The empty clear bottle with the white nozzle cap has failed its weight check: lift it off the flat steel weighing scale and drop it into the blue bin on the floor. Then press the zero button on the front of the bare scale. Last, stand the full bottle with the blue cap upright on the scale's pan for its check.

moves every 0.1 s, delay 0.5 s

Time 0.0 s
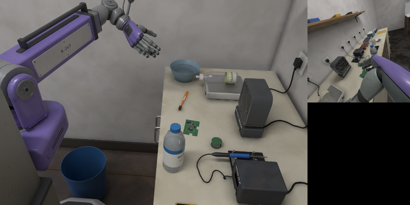C537 R501607493583552519514513402093t515490622i521603619m504605623r487605619l472601598e442584489

hold
R503501500500500501500t500504500i500497501m500496500r500496500l500498501
R508502502500500502500t500507501m500498500
R517506505499499504500t501524502i500489503m500493501l500498501
R527509507498499506500t500500499i500499500m500499500
R538514510497498509500t500510500i500495501m500495500
R546516513497498511500t500489498i500504499m500501499
R550518514497498513500t500492499
R552519515497498513500
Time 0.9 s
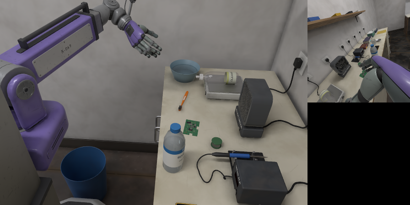C537 R504609494582554519514513402085t515500623i521599621m504602623r488601620l472599599e445584491

R553519515497497513500m500501500
R552519515497497513500
R552519514497497513500
R553519514497498513500
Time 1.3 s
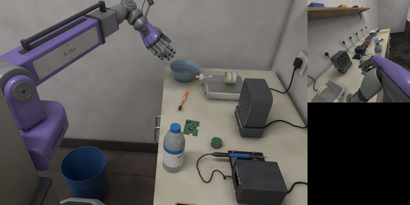C537 R521615499573566518514511402087t515498622i521599620m504600623r488601620l472599600e463584497

R551520514497498512500
R548520514497498511500
R541520512498498509500
R533519509499498507500
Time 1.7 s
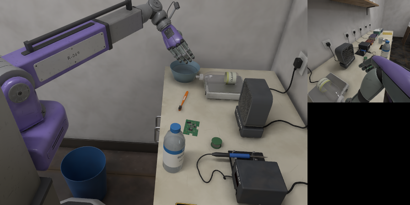C537 R541624505559579517516509402091t515494622i521600620m504601623r488601620l472599600e487586505

R520516505499498504500
R511512502499499502500
R504506501
hold
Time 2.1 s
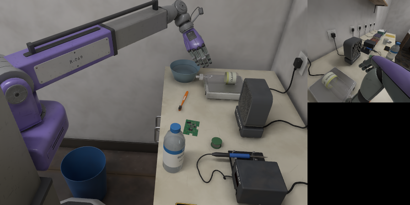C537 R560633511546588514517507402091t515494622i521600620m504601623r488601620l472599600e511589513

hold
hold
hold
hold
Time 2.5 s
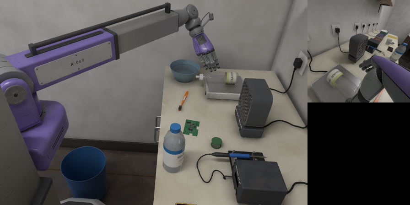C537 R566638513542590514518507402091t515494622i521600620m504601623r488601620l472599600e518593516

R499498499
hold
R499498499
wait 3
R500502500
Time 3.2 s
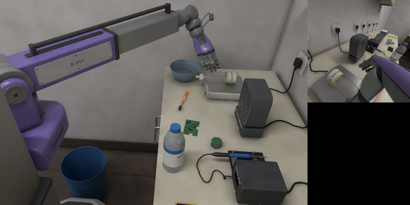C537 R566638513542590514518507402091t515494622i521600620m504601623r488601620l472599600e518593515

R502507500
R504514501
R506521502501500500500
R508528502
R509531502t500502500i500499500m500497500r500499500l500501499
R509530502t500505500i500496501m500494500r500495500l500499501
R508527502t500505500i500497501l500496502
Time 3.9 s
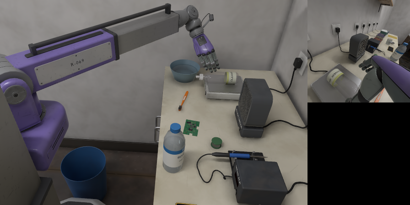C537 R567640513542590514518507402091t515494622i521600620m504601623r488601620l472599600e519595516

R506521502t500504500i500500501r500496500l500495503
R505516501i500499500l500499500
R503510500t500502500i500501500m500499500l500499500
R501506500t500506500i500498500m500497500l500499501
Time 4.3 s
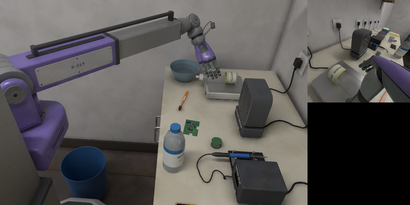C537 R570651514542590514518507402089t515495622i521599620m504599623r488600620l472599599e522606517

R500502500t499500500i500499500m500499500
Rt500499500l500501500
Rt500499500i500498501m500499500r500498500l500498501
Rt500504500i500495501m500496500r500496500l501496502
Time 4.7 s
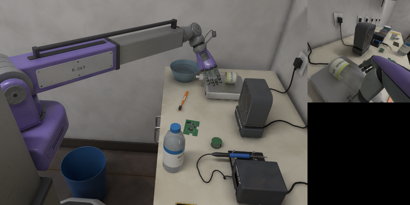C537 R573660515542590514518507402081t515500622i521597621m504595623r488596620l472596601e525612518

Ri500491502m500495500r500496500
Rt500504500i500498500m500495500r500496500l500496502
Rt500503500i500498500m500495500r500496500l500496501
Ri500496500m500495500r500496500l500496501
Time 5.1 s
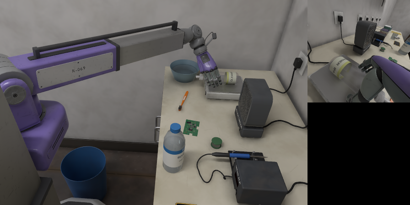C537 R573661515542590514518507402078t515501622i521596621m504594623r488595620l472595602e525613518

Rt500502500i500492501m500495500r500496500
Rt500503500i500491501m500495500r500495500l500501500
Rt500503500i500493500m500495500r500495500
Rt500499500i500501500m500495500r500495500l500501500
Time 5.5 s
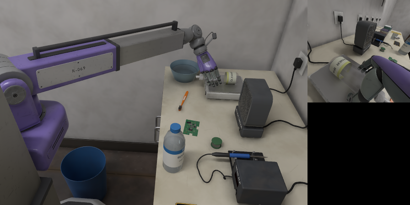C537 R573661515542590514518508402068t515506622i521590622m504588623r488591620l472590604e525613518

Rm500495500r500495500l500497501
Rm500495500r500495500l500496501
Ri500501500m500495500r500495500l500496501
Rt500506500i500499500m500501500l500494501
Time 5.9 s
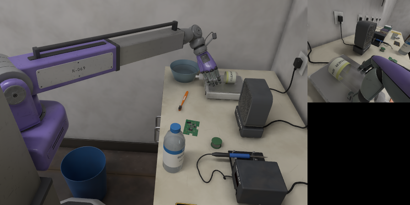C537 R573661515542590514518508402059t515508622i521583623m504582623r488585620l472588605e525613518

Rt500511499i500496500m500500499l500494502
Rt500514498i500494500m500498499
Rt500510499i500494500m500494499
Rt500510499i499490500m500490499r500498500l500497501
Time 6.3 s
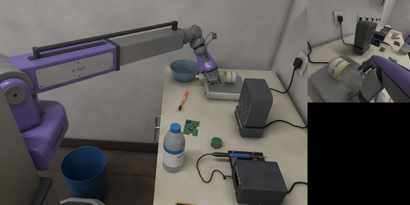C537 R573661515542590514518508402059t515506622i521584623m504577623r488579620l472585605e525613518

hold
Rt499511498
hold
hold
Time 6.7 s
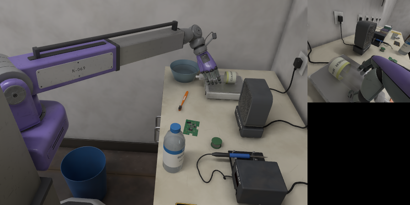C537 R573661515542590514518508402055t516512622i521585623m504579623r488576620l472579607e525613518

hold
hold
R499500499
hold
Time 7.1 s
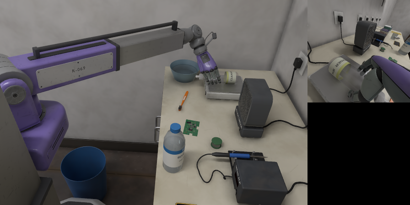C537 R573661515542590514518508402054t516511623i521583623m504577623r488575620l472576607e525613518

hold
R500496499
R499491499
R496481498
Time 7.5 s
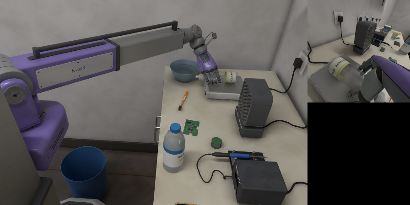C537 R573661515542590515518508402054t516511623i521583623m504578623r488575620l472576607e525613518

R491473496
R481470494500499500500
R470474493500498501500
R457484493499496501500
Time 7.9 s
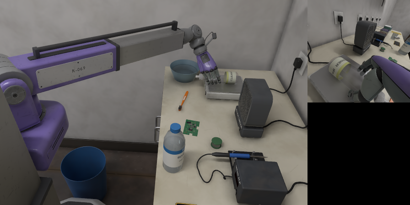C537 R573660515542590515518508402054t515511623i521583623m504578623r488575620l472576607e525612518

R448493494499495501500t498511498i501492500m501493498
R442501494499495501500
R439505494500495501500
R439507494500494501500m500492498r500497499
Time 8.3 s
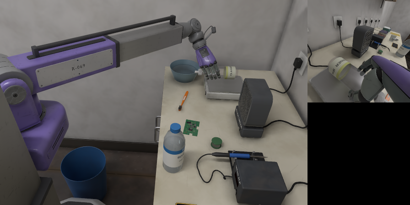C537 R568651513542590515519508402054t515511623i521583623m504578623r488575620l472576607e518603515

R439508495499494501500
R439509496499494501500
R439510496499494502500t501511498i499493500r500499500
R440511497500494502500
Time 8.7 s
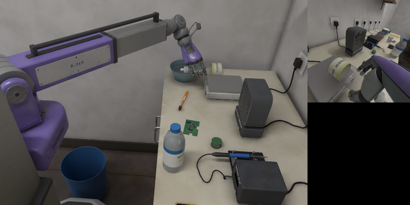C537 R548649511540590517525507403054t514511623i522583623m505578623r488575620l472576607e497602510

R441512498500494502500
R441515499500493502500
R442518499499493502500
R443522499499493502500
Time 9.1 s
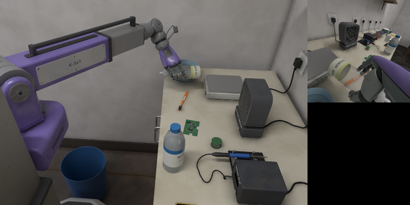C537 R523652509538591519533506406054t514511623i522582623m504578623r488574619l472576607e474605504

R445525500500493503500
R448529500500493504500
R450534500500493504500
R453538500499494504500
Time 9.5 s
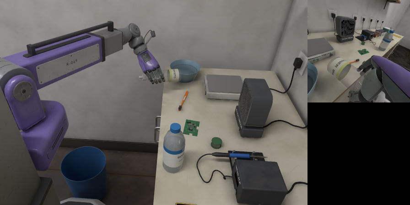C537 R499658508534591522541507409054t515511623i521583623m504578623r488574619l472576607e452609499

R455540500499494504500
R457542499500494505500
R458543499500494505500
R459544499499494505500
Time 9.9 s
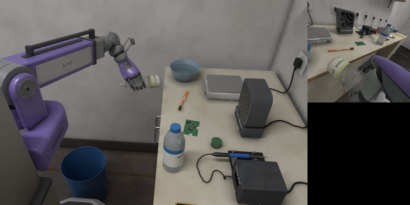C537 R478668508529592525550507413054t515511623i521583623m504578623r488574619l472576607e434618495

R460544499499494505500
R460545499500494505500
R461544499500494505500
R462545500499494505500
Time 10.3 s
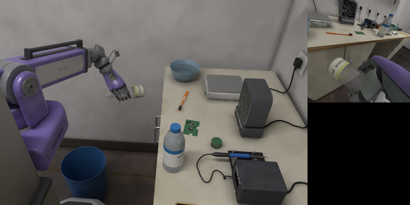C537 R460685508523594526556509418054t515511623i521583623m504578623r488574619l472576607e421630493

R461545500499493505500
R461545500499494505500
R461545499499494505500
R461546499499494505500
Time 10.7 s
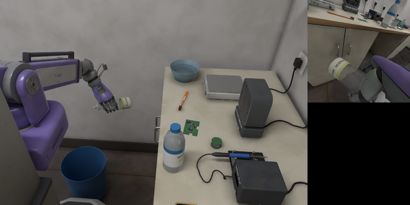C537 R443703508516595527562512423054t515511623i521583623m504578623r488574619l472576607e410643491

R461546499499494505500
R462546500498494505500
R462545500498494505500
R462545500498494505500
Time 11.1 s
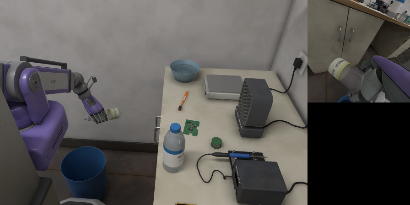C537 R427721508508596527568514428054t515511623i521583623m504578623r488574619l472576607e399658491

R462545499499494505500
R465541499499494504500
R470535499499495504500
R479525500499497503500
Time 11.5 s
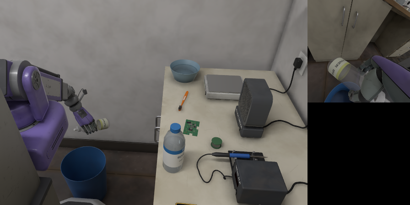C537 R411740507501597525573517433054t515511623i521583623m504578623r488574619l472576607e388673492

R487516500499498502500
R494507500
hold
R500499500500500501500
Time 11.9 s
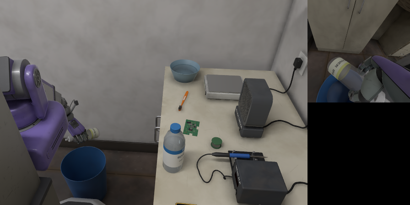C537 R396758507494597524577520439054t515511623i521583623m504578623r488574619l472576607e378688492

hold
R501499500
Rt500506499i500496500m500496499
Rt499500500i499500500m499500500r500501500
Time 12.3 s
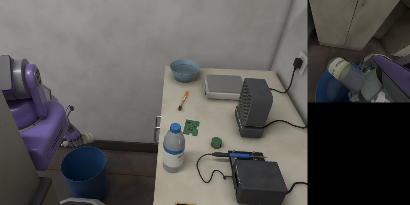C537 R391764507492597522578520441054t515511623i521583623m504578623r488574619l472576607e375692492

Rt500499500i500501500m500501500l500501500
Rr500501500
Rt500499500i500501500m501501500r500501500l500502500
Ri500501500r500502500l500502500
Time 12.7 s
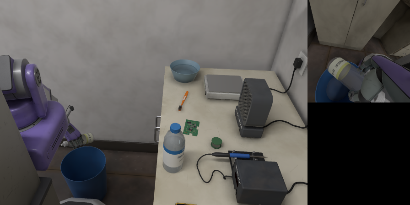C537 R391764507491597522578521441054t515511623i521583623m504578623r488574619l472576607e376692492

Rt500495499i500505500m500505500r500505500l500505499
Rt500494499i500508499m500510500r500512500l500509498
Rt500496499i500506499r500513500l501509498
Ri500502500l500509497
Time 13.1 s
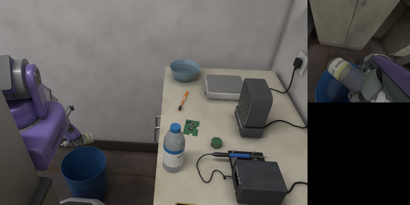C537 R391764507491597522578521441057t515509623i521584623m504580623r488575619l472577607e376692492

Rt500501500i500499500l500505498
Ri500498500
hold
hold
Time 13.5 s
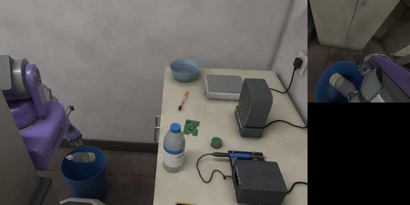C537 R391764507491597522578521441070t515504622i521591622m504587623r488584619l472584606e376691492

hold
hold
hold
R501500500
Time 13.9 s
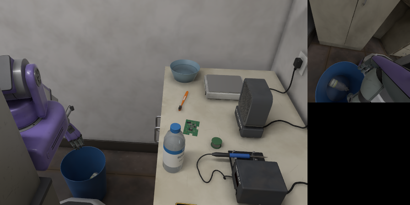C537 R391764507491597522578521441070t515505622i521590622m504590623r488590619l472591603e376691492

hold
hold
hold
hold
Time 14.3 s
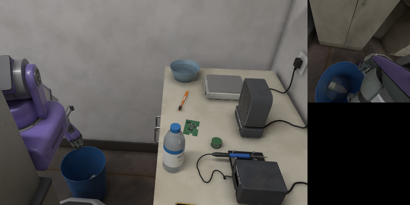C537 R391764507491597522578521441070t515505622i521590622m504590623r488590619l472591603e376691492

hold
Rt502501500i500499501l500498501
Rt521509501i501510498m500507500r500502500
Rt546535494i503530488m500523498r499513498l499503499
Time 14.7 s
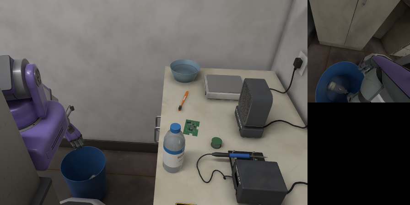C537 R391764507491597522578521441070t515505622i521590622m504590623r488590619l472591603e376692492

Rt553560477i505542477m500544487r498527492l495514493
Rt531574460i504535476m500547478r496540481l491521487
Rt497567457m500534478r496536477l490523483
Rt485541472m500516486
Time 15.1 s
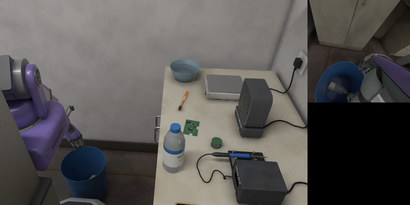C537 R391764507491597522578521441070t517505622i521590622m504590623r488590619l472590604e376692492

Rt488517488i501503497m500503497r499505496
Rt492502502i501499501m500491508r500495505l499502497
Rt492492511i503491509m500443525r501471519l500492507
Rt486485516i503481516m501399502r505421514l506455518
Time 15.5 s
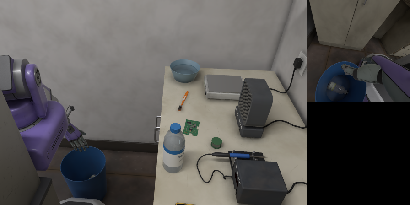C537 R391764507491597522578521441048t576574593i526634599m504639608r484626607l465607595e376692492

Rt479480515i502479516m501401468r507403481l516424501
Rt480485509i500483511m502441455r507424454l518427474
Rt487494501i499489505l521461467
Rt494497501m500496490r502492482l509487475
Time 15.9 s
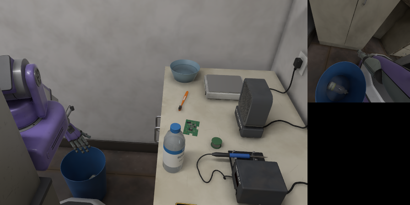C537 R391764507491597522578521441023t559601577i527637596m504641606r483634601l461617585e376692492

Rt499498502m500498492l503497489
R501498500r500499497l502499494
R501492500t500498500m500499496e501493500
R501484500e500485500
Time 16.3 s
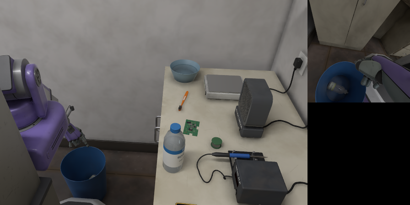C537 R391764507491597522578521441000t535581594i529614614m505532584r491530582l479536582e376692492

R500478500r500500497l500500499e500479500
R500478500e500478500
R500482499e500482500
R501490499e500490500
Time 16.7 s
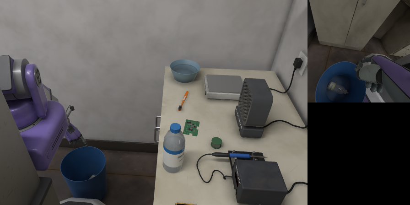C537 R392763507491597522578521441000t533579595i529610615m505529574r492527572l482529565e376691492

hold
hold
R500499500e499499500
hold
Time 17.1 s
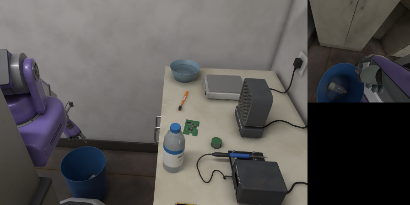C537 R391755507491597522578521441000t532578594i529610615m505529574r492526569l481529564e376682492

hold
R505496500
R510491500500500499500
R519482500500500498500
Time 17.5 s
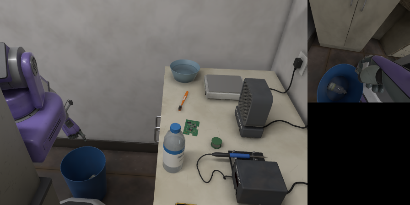C537 R392754507491597522578521441000t532578594i529610615m505529574r492526569l481529563e376682492

R527475500501500497500
R536467500501500496500
R540464500501500496500
R543461501501500495500
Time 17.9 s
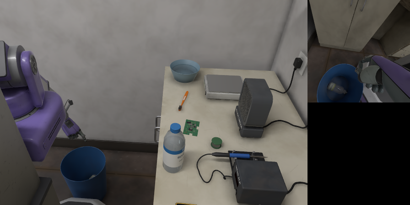C537 R393753507491597522578521441000t532578594i529610615m505529574r492526569l481529563e377680492

R544460501501500495500
R544460500501500495500
R544460500501500495500
R544460501501500494500
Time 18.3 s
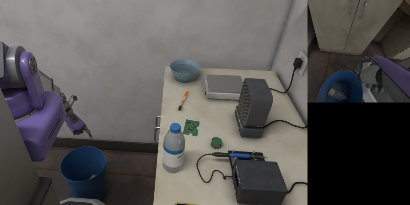C537 R404743507495597523579518441000t532578594i529610615m505529574r492526569l481529563e386670491

R545460501501500494500
R545460501501500494500
R544461501500499495500
R544461501500499495500
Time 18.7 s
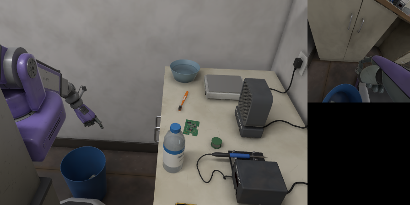C537 R421727508500597524580515442000t532578594i529610615m505529574r492526569l481529563e398657490

R545461501500500494500
R545460501500500494500
R545461501500500495500
R546462501500500495500
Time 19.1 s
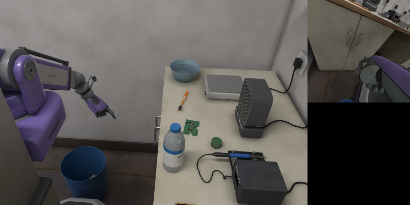C537 R439711508506597525581510442000t532578594i529610615m505529574r492526569l481529563e410645489

R546464501500500495500
R547465501499500495500
R549466501499500495500
R550469501500500495500
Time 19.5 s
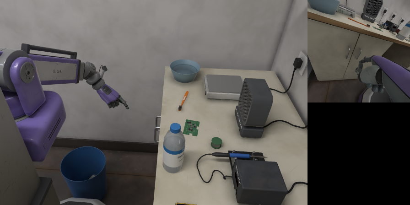C537 R457696509512596525582505443000t532578594i529610615m505529574r492526569l481529563e422633488

R552472500500500496500
R553476500500500497500
R556480500500500497500
R557483500500499497500
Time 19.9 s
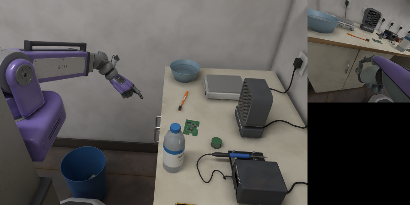C537 R475681509517596524582500443000t532578594i529610615m505529574r492526569l481529563e435624489

R558486500
R558488500501499498500
R558490500
R554495500
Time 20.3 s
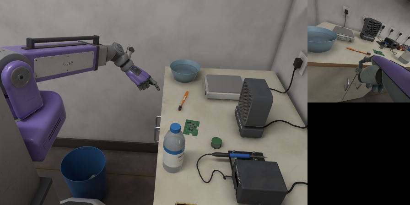C537 R496671509520595523582496443000t532578594i529610615m505529574r492526569l481529563e451617490

R548501500
R537506500
R525509500500500498500
R513510500
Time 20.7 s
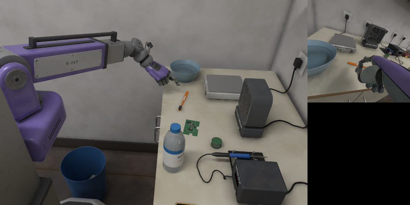C537 R519665509522594524583495444000t532578594i529610615m505529574r492526569l481529563e470614491

R506508500
R502505499
hold
hold
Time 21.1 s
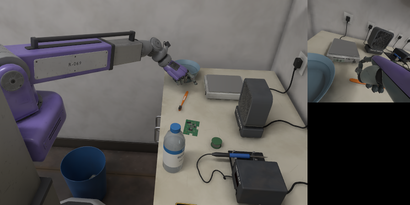C537 R536666509522594524583495444000t532578594i529610615m505529574r492526569l481529563e484616492

hold
hold
hold
R499499500
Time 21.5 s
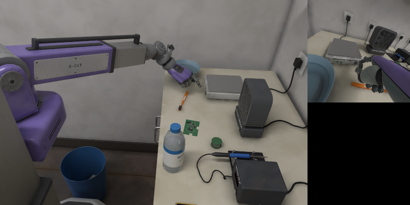C537 R539669509524594524583494444000t532578594i529610615m505529574r492526569l481529563e485619493

hold
R499499500
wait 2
R500500500
R500503500
R501505499
R501505499
R501505500
R501505500
R501505500
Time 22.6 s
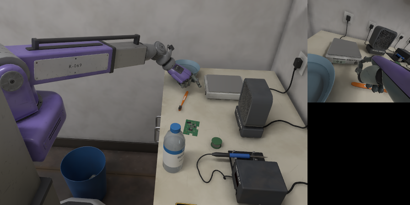C537 R539669510524594524583494444000t532578594i529610615m505529574r492526569l481529563e485619493

R501505499
R501505499
R501505499
R502505500
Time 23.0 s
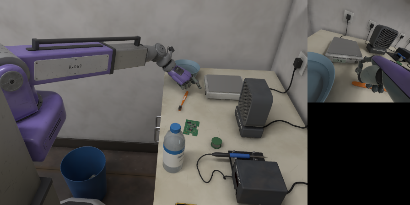C537 R539672510524594524583494444000t532578594i529610615m505529574r492526569l481529563e485621493

R502505500
R502504500
R502504499
R503504499
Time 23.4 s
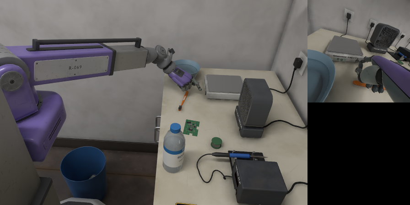C537 R540674510524594524583494444000t532578594i529610615m505529574r492526569l481529563e486623493

R504504500
R504503500
R504502500
R504501499
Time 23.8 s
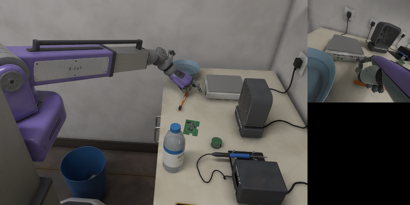C537 R541676510524594524583494444000t532578594i529610615m505529574r492526569l481529563e487625493

R505500499
R504499499
R504499499
R504499499
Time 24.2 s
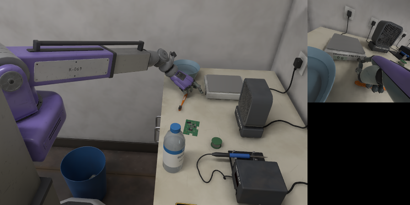C537 R542678510524594524583494444000t532578594i529610615m505529574r492526569l481529563e489626493

R504499499
R500499500i501501500
hold
Ri502503499
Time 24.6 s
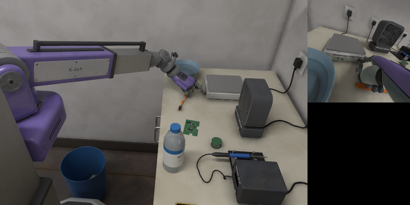C537 R544678509524594524583494444000t532578594i529610615m505529574r492526569l481529563e490627493

Ri502502500
hold
Ri502503499
Ri501499500
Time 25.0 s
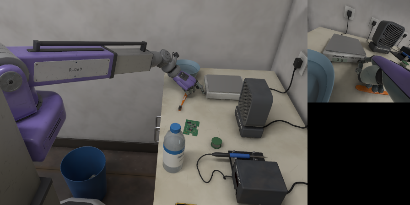C537 R545678509524594524583493444000t532578594i528608616m505529574r492526569l481529563e491627493

R498499500i502504498
R495499500
R491496500i501505497
R489490500i500501499
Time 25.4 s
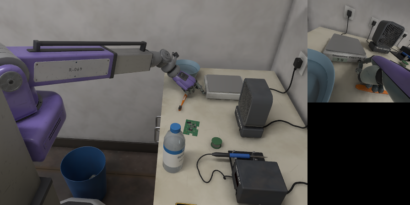C537 R545678509524594524582494444000t532578594i528608617m505529574r492526569l481529563e491627493

R489483500i499500500
R491477501i499499501
R494480500
R497488500i500499500
hold
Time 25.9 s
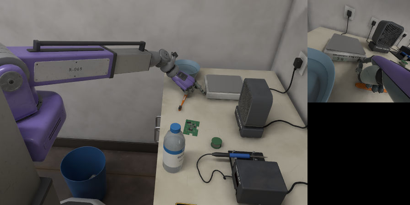C537 R543677509524594524583493444000t532578594i530612615m505529574r492526569l481529563e488625493

hold
hold
R500496498
R499490496500501500500
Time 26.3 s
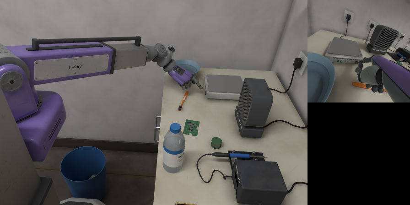C537 R539670510524594524583493444000t532578594i529611616m505529574r492526569l481529563e485619493

R497484489500504500500
R495479481501508500500
R492476471501513499500
R490474463500517499500
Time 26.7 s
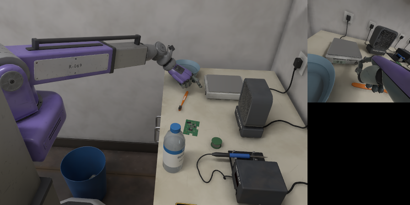C537 R539669510524594524583494444000t532578594i529610615m505529574r492526569l481529563e485619493

R489475458500519499500
R488474456500520499500
R488476454500520499500
R488476454500520498500
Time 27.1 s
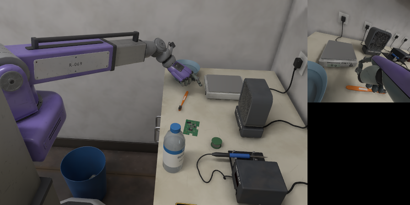C537 R538662503526594523577494436000t532578594i529610615m505529574r492526569l481529563e484612489

R488476454500520498500
R488476455499520499500
R489477455499521499500
R489477455500521499500
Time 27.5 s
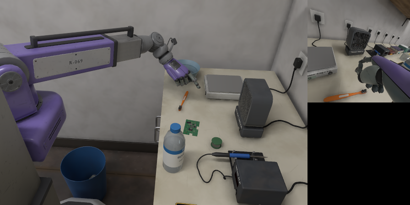C537 R534652485533593516557494418000t532578594i529610615m505529574r492526569l481529563e480604481

R489477454500521498500
R489478454500520498500
R489478454499521498500
R488479455500521499500
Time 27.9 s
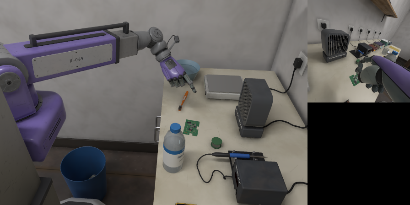C537 R529643467538592506533493406000t532578594i529610615m505529574r492527569l481529563e479597473

R489480455500521499500
R489481455500521499500
R489483456500520498500
R489486455500520498500
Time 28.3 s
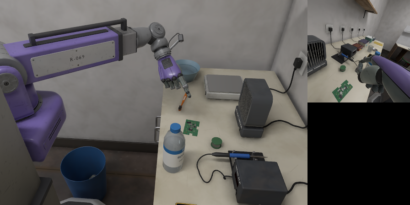C537 R525634449540591496506493400000t532578594i529610615m505529574r492527569l481529563e480590463

R489489455501520498500
R490492455501521498500
R490495456501521498500
R490498459501519498500
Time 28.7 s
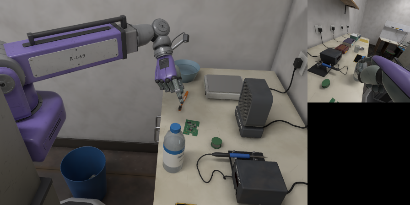C537 R521626430539591486478495403000t532578594i529610615m505529574r492527569l481529563e482584453

R491501466501516498500
R493504473501513499500
R496505483501508499500
R498504491500504500500
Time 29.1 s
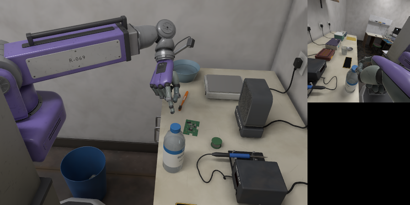C537 R517623412537590477452498412000t532578594i529610615m505529574r492526569l481529563e486581440

R499502497
hold
R499500500
hold
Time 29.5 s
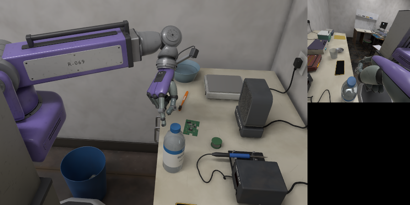C537 R514624401534590473437500422000t532578594i529610615m505529574r492526569l481529563e488582431

hold
Rt500498503i499499501m500500501
Rt499484515i497498501m500504512r499500506l500500502
Rt494459527i495496502m500522536r498507528l500501513
Rt489437526i494495503m499551546r495541550l495522536
Rt488438514i495495502m499567533r496568543l490554538
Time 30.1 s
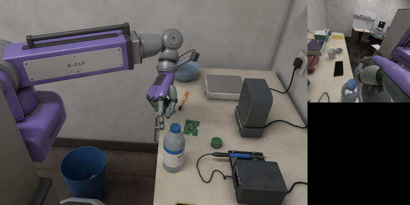C537 R514625400534590472436500423000t532578594i529610615m505529574r492526569l481529563e488582430

Rt488450501m499547513r498567520l490566519
Rm499527500r500536502l496546501
Rm500512499r500516497l501520495
Rr500507498l501508496
R500502500l500506497
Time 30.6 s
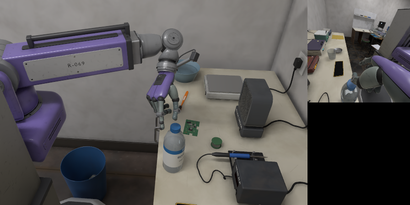C537 R514625400534590472436500423041t525529624i523606618m505563618r489548612l478539591e488582430

R501505500
R501512500
R502519500500501499500
R503526499
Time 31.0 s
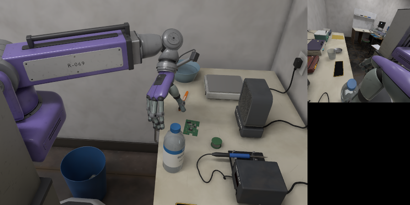C537 R514625400534590472436500423093t516491622i521603619m504603623r487602621l472596601e488582430

R504531498
R504533498
R504530498
R503525498t500504500i500497501m500497500r500497500l500498501
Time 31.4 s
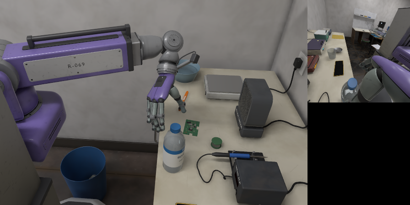C537 R514628400534590472436500423093t515491622i521603619m504605623r488605620l471601599e489586430

R502519498t500505501i500499501m500499500r500496500l500497502
R501514498t500513502i500495502m500497501
R501509499t500501500i500499501m500498500r500500499l501500500
R500505500t500502500m500499500r500500499l501500500
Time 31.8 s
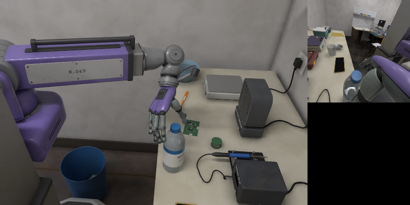C537 R516641399534590472436500424093t515490622i521603619m504605623r488605620l471601598e490596430

Rt500510500i500496501m500496500
Rt500497499i500499500m500499499r500499500
R500499500t500497499r500497500l500499501
Rt500498499i500499500m500498500r500494500l500497502
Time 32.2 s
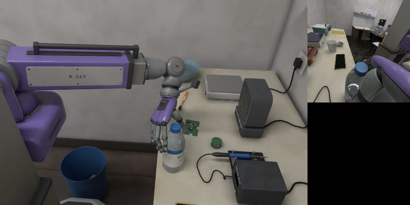C537 R517648398534590472436500423087t515499623i521600620m504602623r488601620l471599600e491601429

Rt500504500i500501500m500494500r500494500
Ri500499500r500494500l500496502
Rt500504500i500501500m500495500r500494500l500496502
Rt500503500i500499500m500495500r500494500l500496502
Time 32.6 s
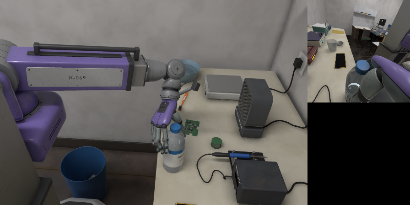C537 R517649398534590472436500423083t515500623i521598621m504600623r488601619l472599600e491602429

Rt500503500i500501500m500494500r500494500l500496502
Rt499503500i500499500m500495500r500494500l500496502
Rm500495500r500494500l500496501
Rt500502500m500495500r500494500l500496501
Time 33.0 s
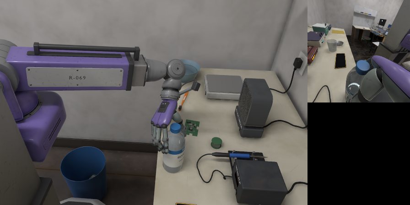C537 R517649398534590472436501423079t515502622i521598621m504595623r488593619l472594602e492602429

Rt500502500m499500500r500495500
Rt500503500i500497501r500495500l500501500
Rt500498500i500494502r500499500
Ri500491502l501500500
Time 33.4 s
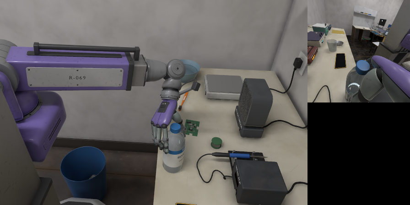C537 R517649398534590472436501423072t515506622i521598621m504588623r488585619l472589604e492602429

Ri500490501l500497501
Ri500498500r500500501
Rt500505500i500497501m501499500r500501500l500497501
Rt501515499i500492501m501496500
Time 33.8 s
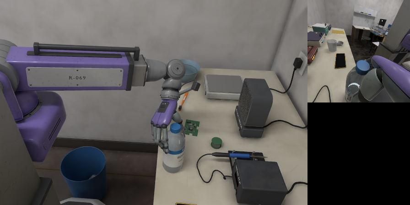C537 R517649398534590472436500423070t515507622i521596621m504588623r488581619l472587605e492602429

Rt501523497i500486501m500493500r500498500
Rt501524496i499485500m500492499r500497500
Rt501524496i499483500m500491499r500496500
Rm500491499l500498500
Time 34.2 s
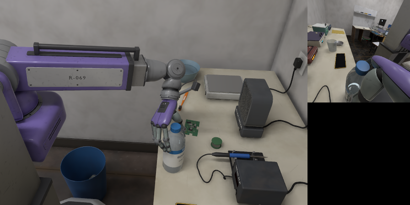C537 R517649398534590472436500423068t515505622i521589622m503588623r487582620l472585606e492602429

Rt502524496
Rr500497500l500499500
hold
hold
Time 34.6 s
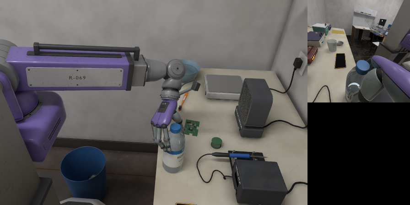C537 R517649398534590472436501423062t515510622i521587623m504587623r487581620l472583606e492602429

hold
R500497501
R500492502
R501483504
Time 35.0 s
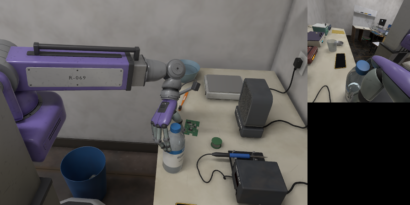C537 R517649398534590472436500423061t516510622i521586623m504586623r487580620l472582606e492602429

R503474507t500524495
R507468514500498500500
R512468521500495500500
R518474530500492500500
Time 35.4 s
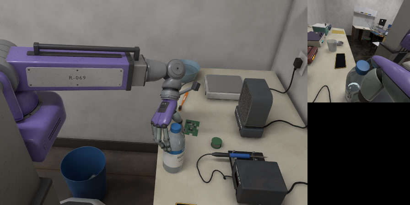C537 R517649398534590472436501423061t516510622i521586623m504586623r487580620l472582606e492601429

R522482538500489500500
R525489543500486500500
R527493546500485499500
R527495547500485499500
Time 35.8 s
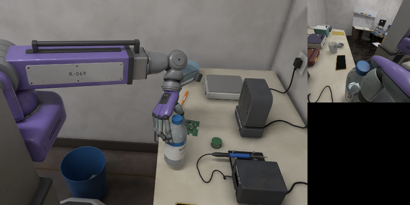C537 R519639402534590473437501422061t515510622i521586623m504586623r487580620l472582606e494592433

R527495547500485500500
R528495547500484500500
R527495546501485500500
R528495547501484499500
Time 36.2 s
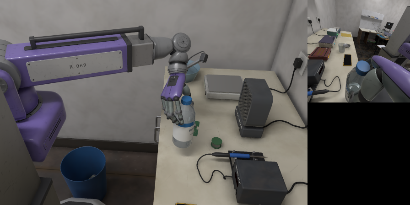C537 R529633417538590478450500413061t515510622i521586623m504586623r487580620l472582606e498588446

R527494547501485499500
R528494547500485499500
R528494547500485500500
R527495546500484500500
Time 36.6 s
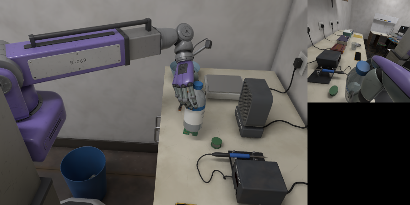C537 R540632436541590486469500405061t515510622i521586623m504586623r487580620l472582606e503587461

R527495546501484500500
R528495546501485499500
R528495546501485499500
R528495547501484499500
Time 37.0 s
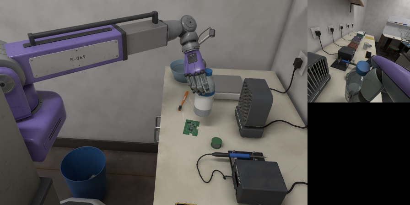C537 R551630455544590495488500401061t514510622i521586623m504586623r487580620l472582606e509586474

R528495547501484500500
R528496546500485500500
R528497545500485499500
R527498545501485499500
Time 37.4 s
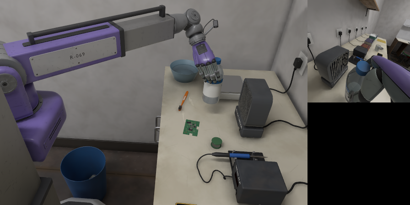C537 R562629475543590504509500400061t514510622i521586623m504586623r487580620l472582606e515585487

R526499543501486499500
R522503536501488500500
R517508528500491500500
R511512517500494500500
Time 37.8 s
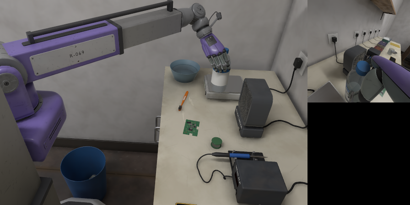C537 R574628494541590513530500404061t514510622i521586623m504586623r487580620l472582606e522584499

R506513510501497499500
R502510504
R500506501
hold
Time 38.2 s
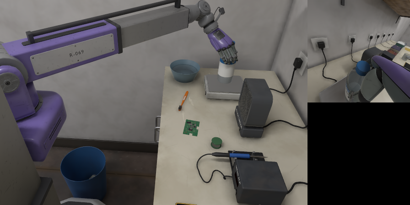C537 R583629511538590520546500411061t514510622i521586623m504586623r487580620l472582606e529586509

hold
hold
hold
hold
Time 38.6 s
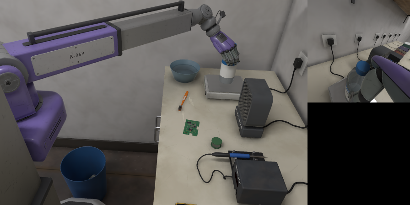C537 R586635515538590522550500413061t514510622i521586623m504586623r487580620l472582606e531591511

R498497498
hold
R498496498
hold
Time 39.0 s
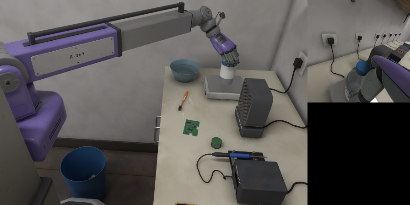C537 R586636515538590522550501413061t514510622i521586623m504586623r487580620l472582606e531591510

Rt502524495
hold
hold
R498500499
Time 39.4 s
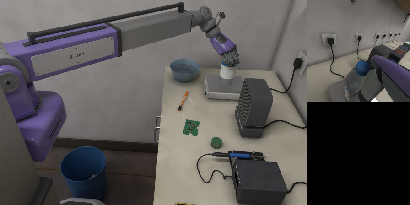C537 R586635515538590522550501413061t514510622i521586623m504586623r487580620l472582606e530591510

R498502499
R499503499
R499503500
R499503499
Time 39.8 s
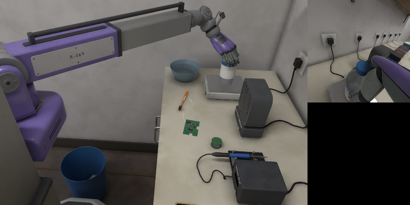C537 R586635515538590522549501413061t515510622i521586623m504586623r487580620l472582606e530591510

R498503499
R499497499
hold
R499497500
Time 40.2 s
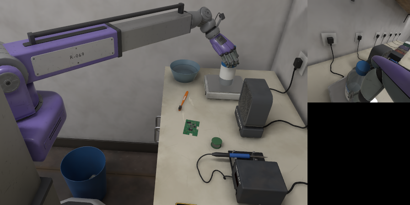C537 R586637515538590522549501413061t515510622i521586623m504586623r487580620l472582606e530593510

hold
hold
hold
R499499500t500518497i500489500m500494499r501498500
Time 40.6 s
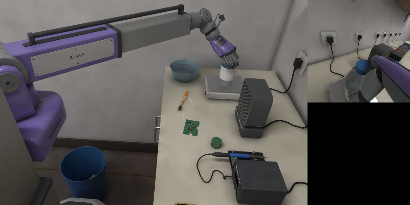C537 R586637514538590522550501413061t516510622i521586623m504586623r487580620l472582606e531593510

Rt500506499i500496500m500498500r500499500
Rt500499500i500501500m500501500r500501500
R498498499l500501500
Rt500499500r500501500l500502500
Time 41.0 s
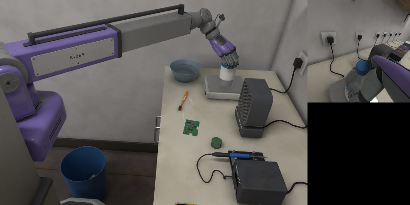C537 R586637515538590522550501413061t516510622i521586623m504586623r487580620l472582606e530593510

Ri500499500m500501500r500501500
Rt499498500i500502500m500503500r500503500l501503499
Rt499493499i500506499m500507500r500508500l501505499
Rt499490499i500509498m500509500r500513500l500507498
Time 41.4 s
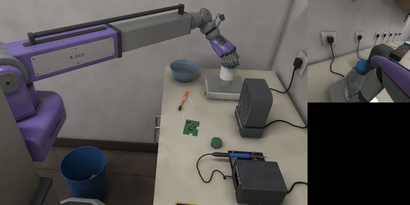C537 R586638515538590522549501413064t516509623i521589623m504588623r487581620l472582606e530593510

Ri500508498r500512500l499508497
Rt500497500i500503499m500503500l499507497
Ri500499500l500506497
Rt500498500i501500500m500502500r500504500l500505498
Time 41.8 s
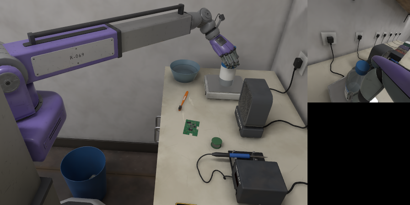C537 R586637515538590522550501413069t516506623i521591622m504590623r487584620l473585606e530593510

R498496499t500494500i500504499m500506500r501505500l500506497
R497493498t500493500i500506498m500507500l500505497
R494487496
R491481494r500503500
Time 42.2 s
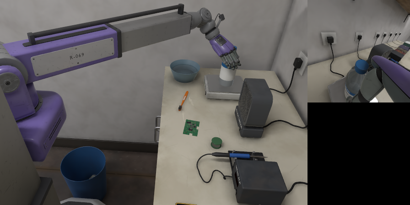C537 R586637515538590522550501413085t515498622i521599621m504598623r487597620l472594602e530593510

R485473492t500499500
R481468490r500503499
R476463487
R473462484r500501500
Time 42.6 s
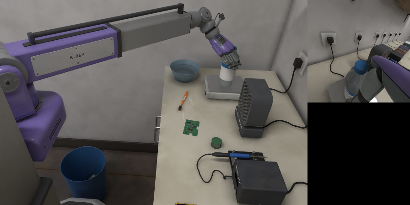C537 R585636514538590522550501413093t515492622i521602619m504604623r488602620l472601599e529591510

R470460483
R470461483
R473465484
R478471486
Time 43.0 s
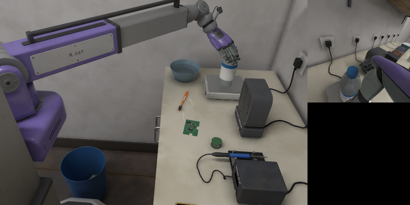C537 R579625511538590522549501413093t515490622i521604619m504605623r488605619l472601598e523581506

R484479491
R490487494
R495493497
hold
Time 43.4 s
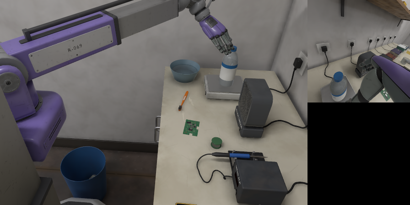C537 R568610504538590523550501413093t515490622i521604619m504605623r488606620l472601598e512568499

hold
hold
hold
hold
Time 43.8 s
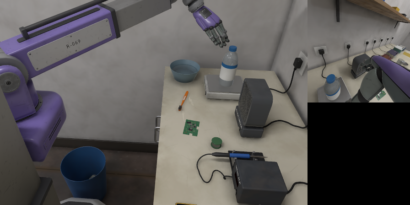C537 R563603501538590523550501413093t515490622i521604619m504605623r488606620l472601598e507563496

R500500500
hold
hold
hold
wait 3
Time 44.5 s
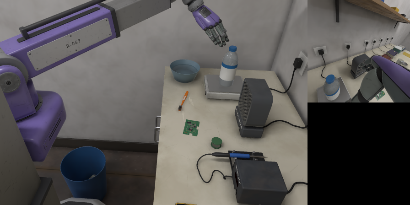C537 R563603501538590522550501413093t515490622i521604619m504605623r488606620l472601598e508563496

hold
hold
hold
hold
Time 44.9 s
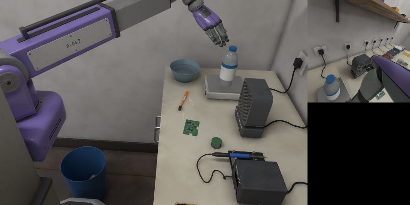C537 R563603501538590522550501413093t515490622i521604619m504605623r488606620l472601598e508563496

hold
hold
hold
hold
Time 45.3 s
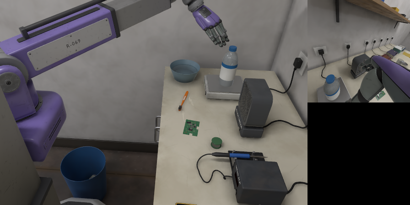C537 R563603501538590522550501413093t515490622i521604619m504605623r488606620l472601598e508563496

done
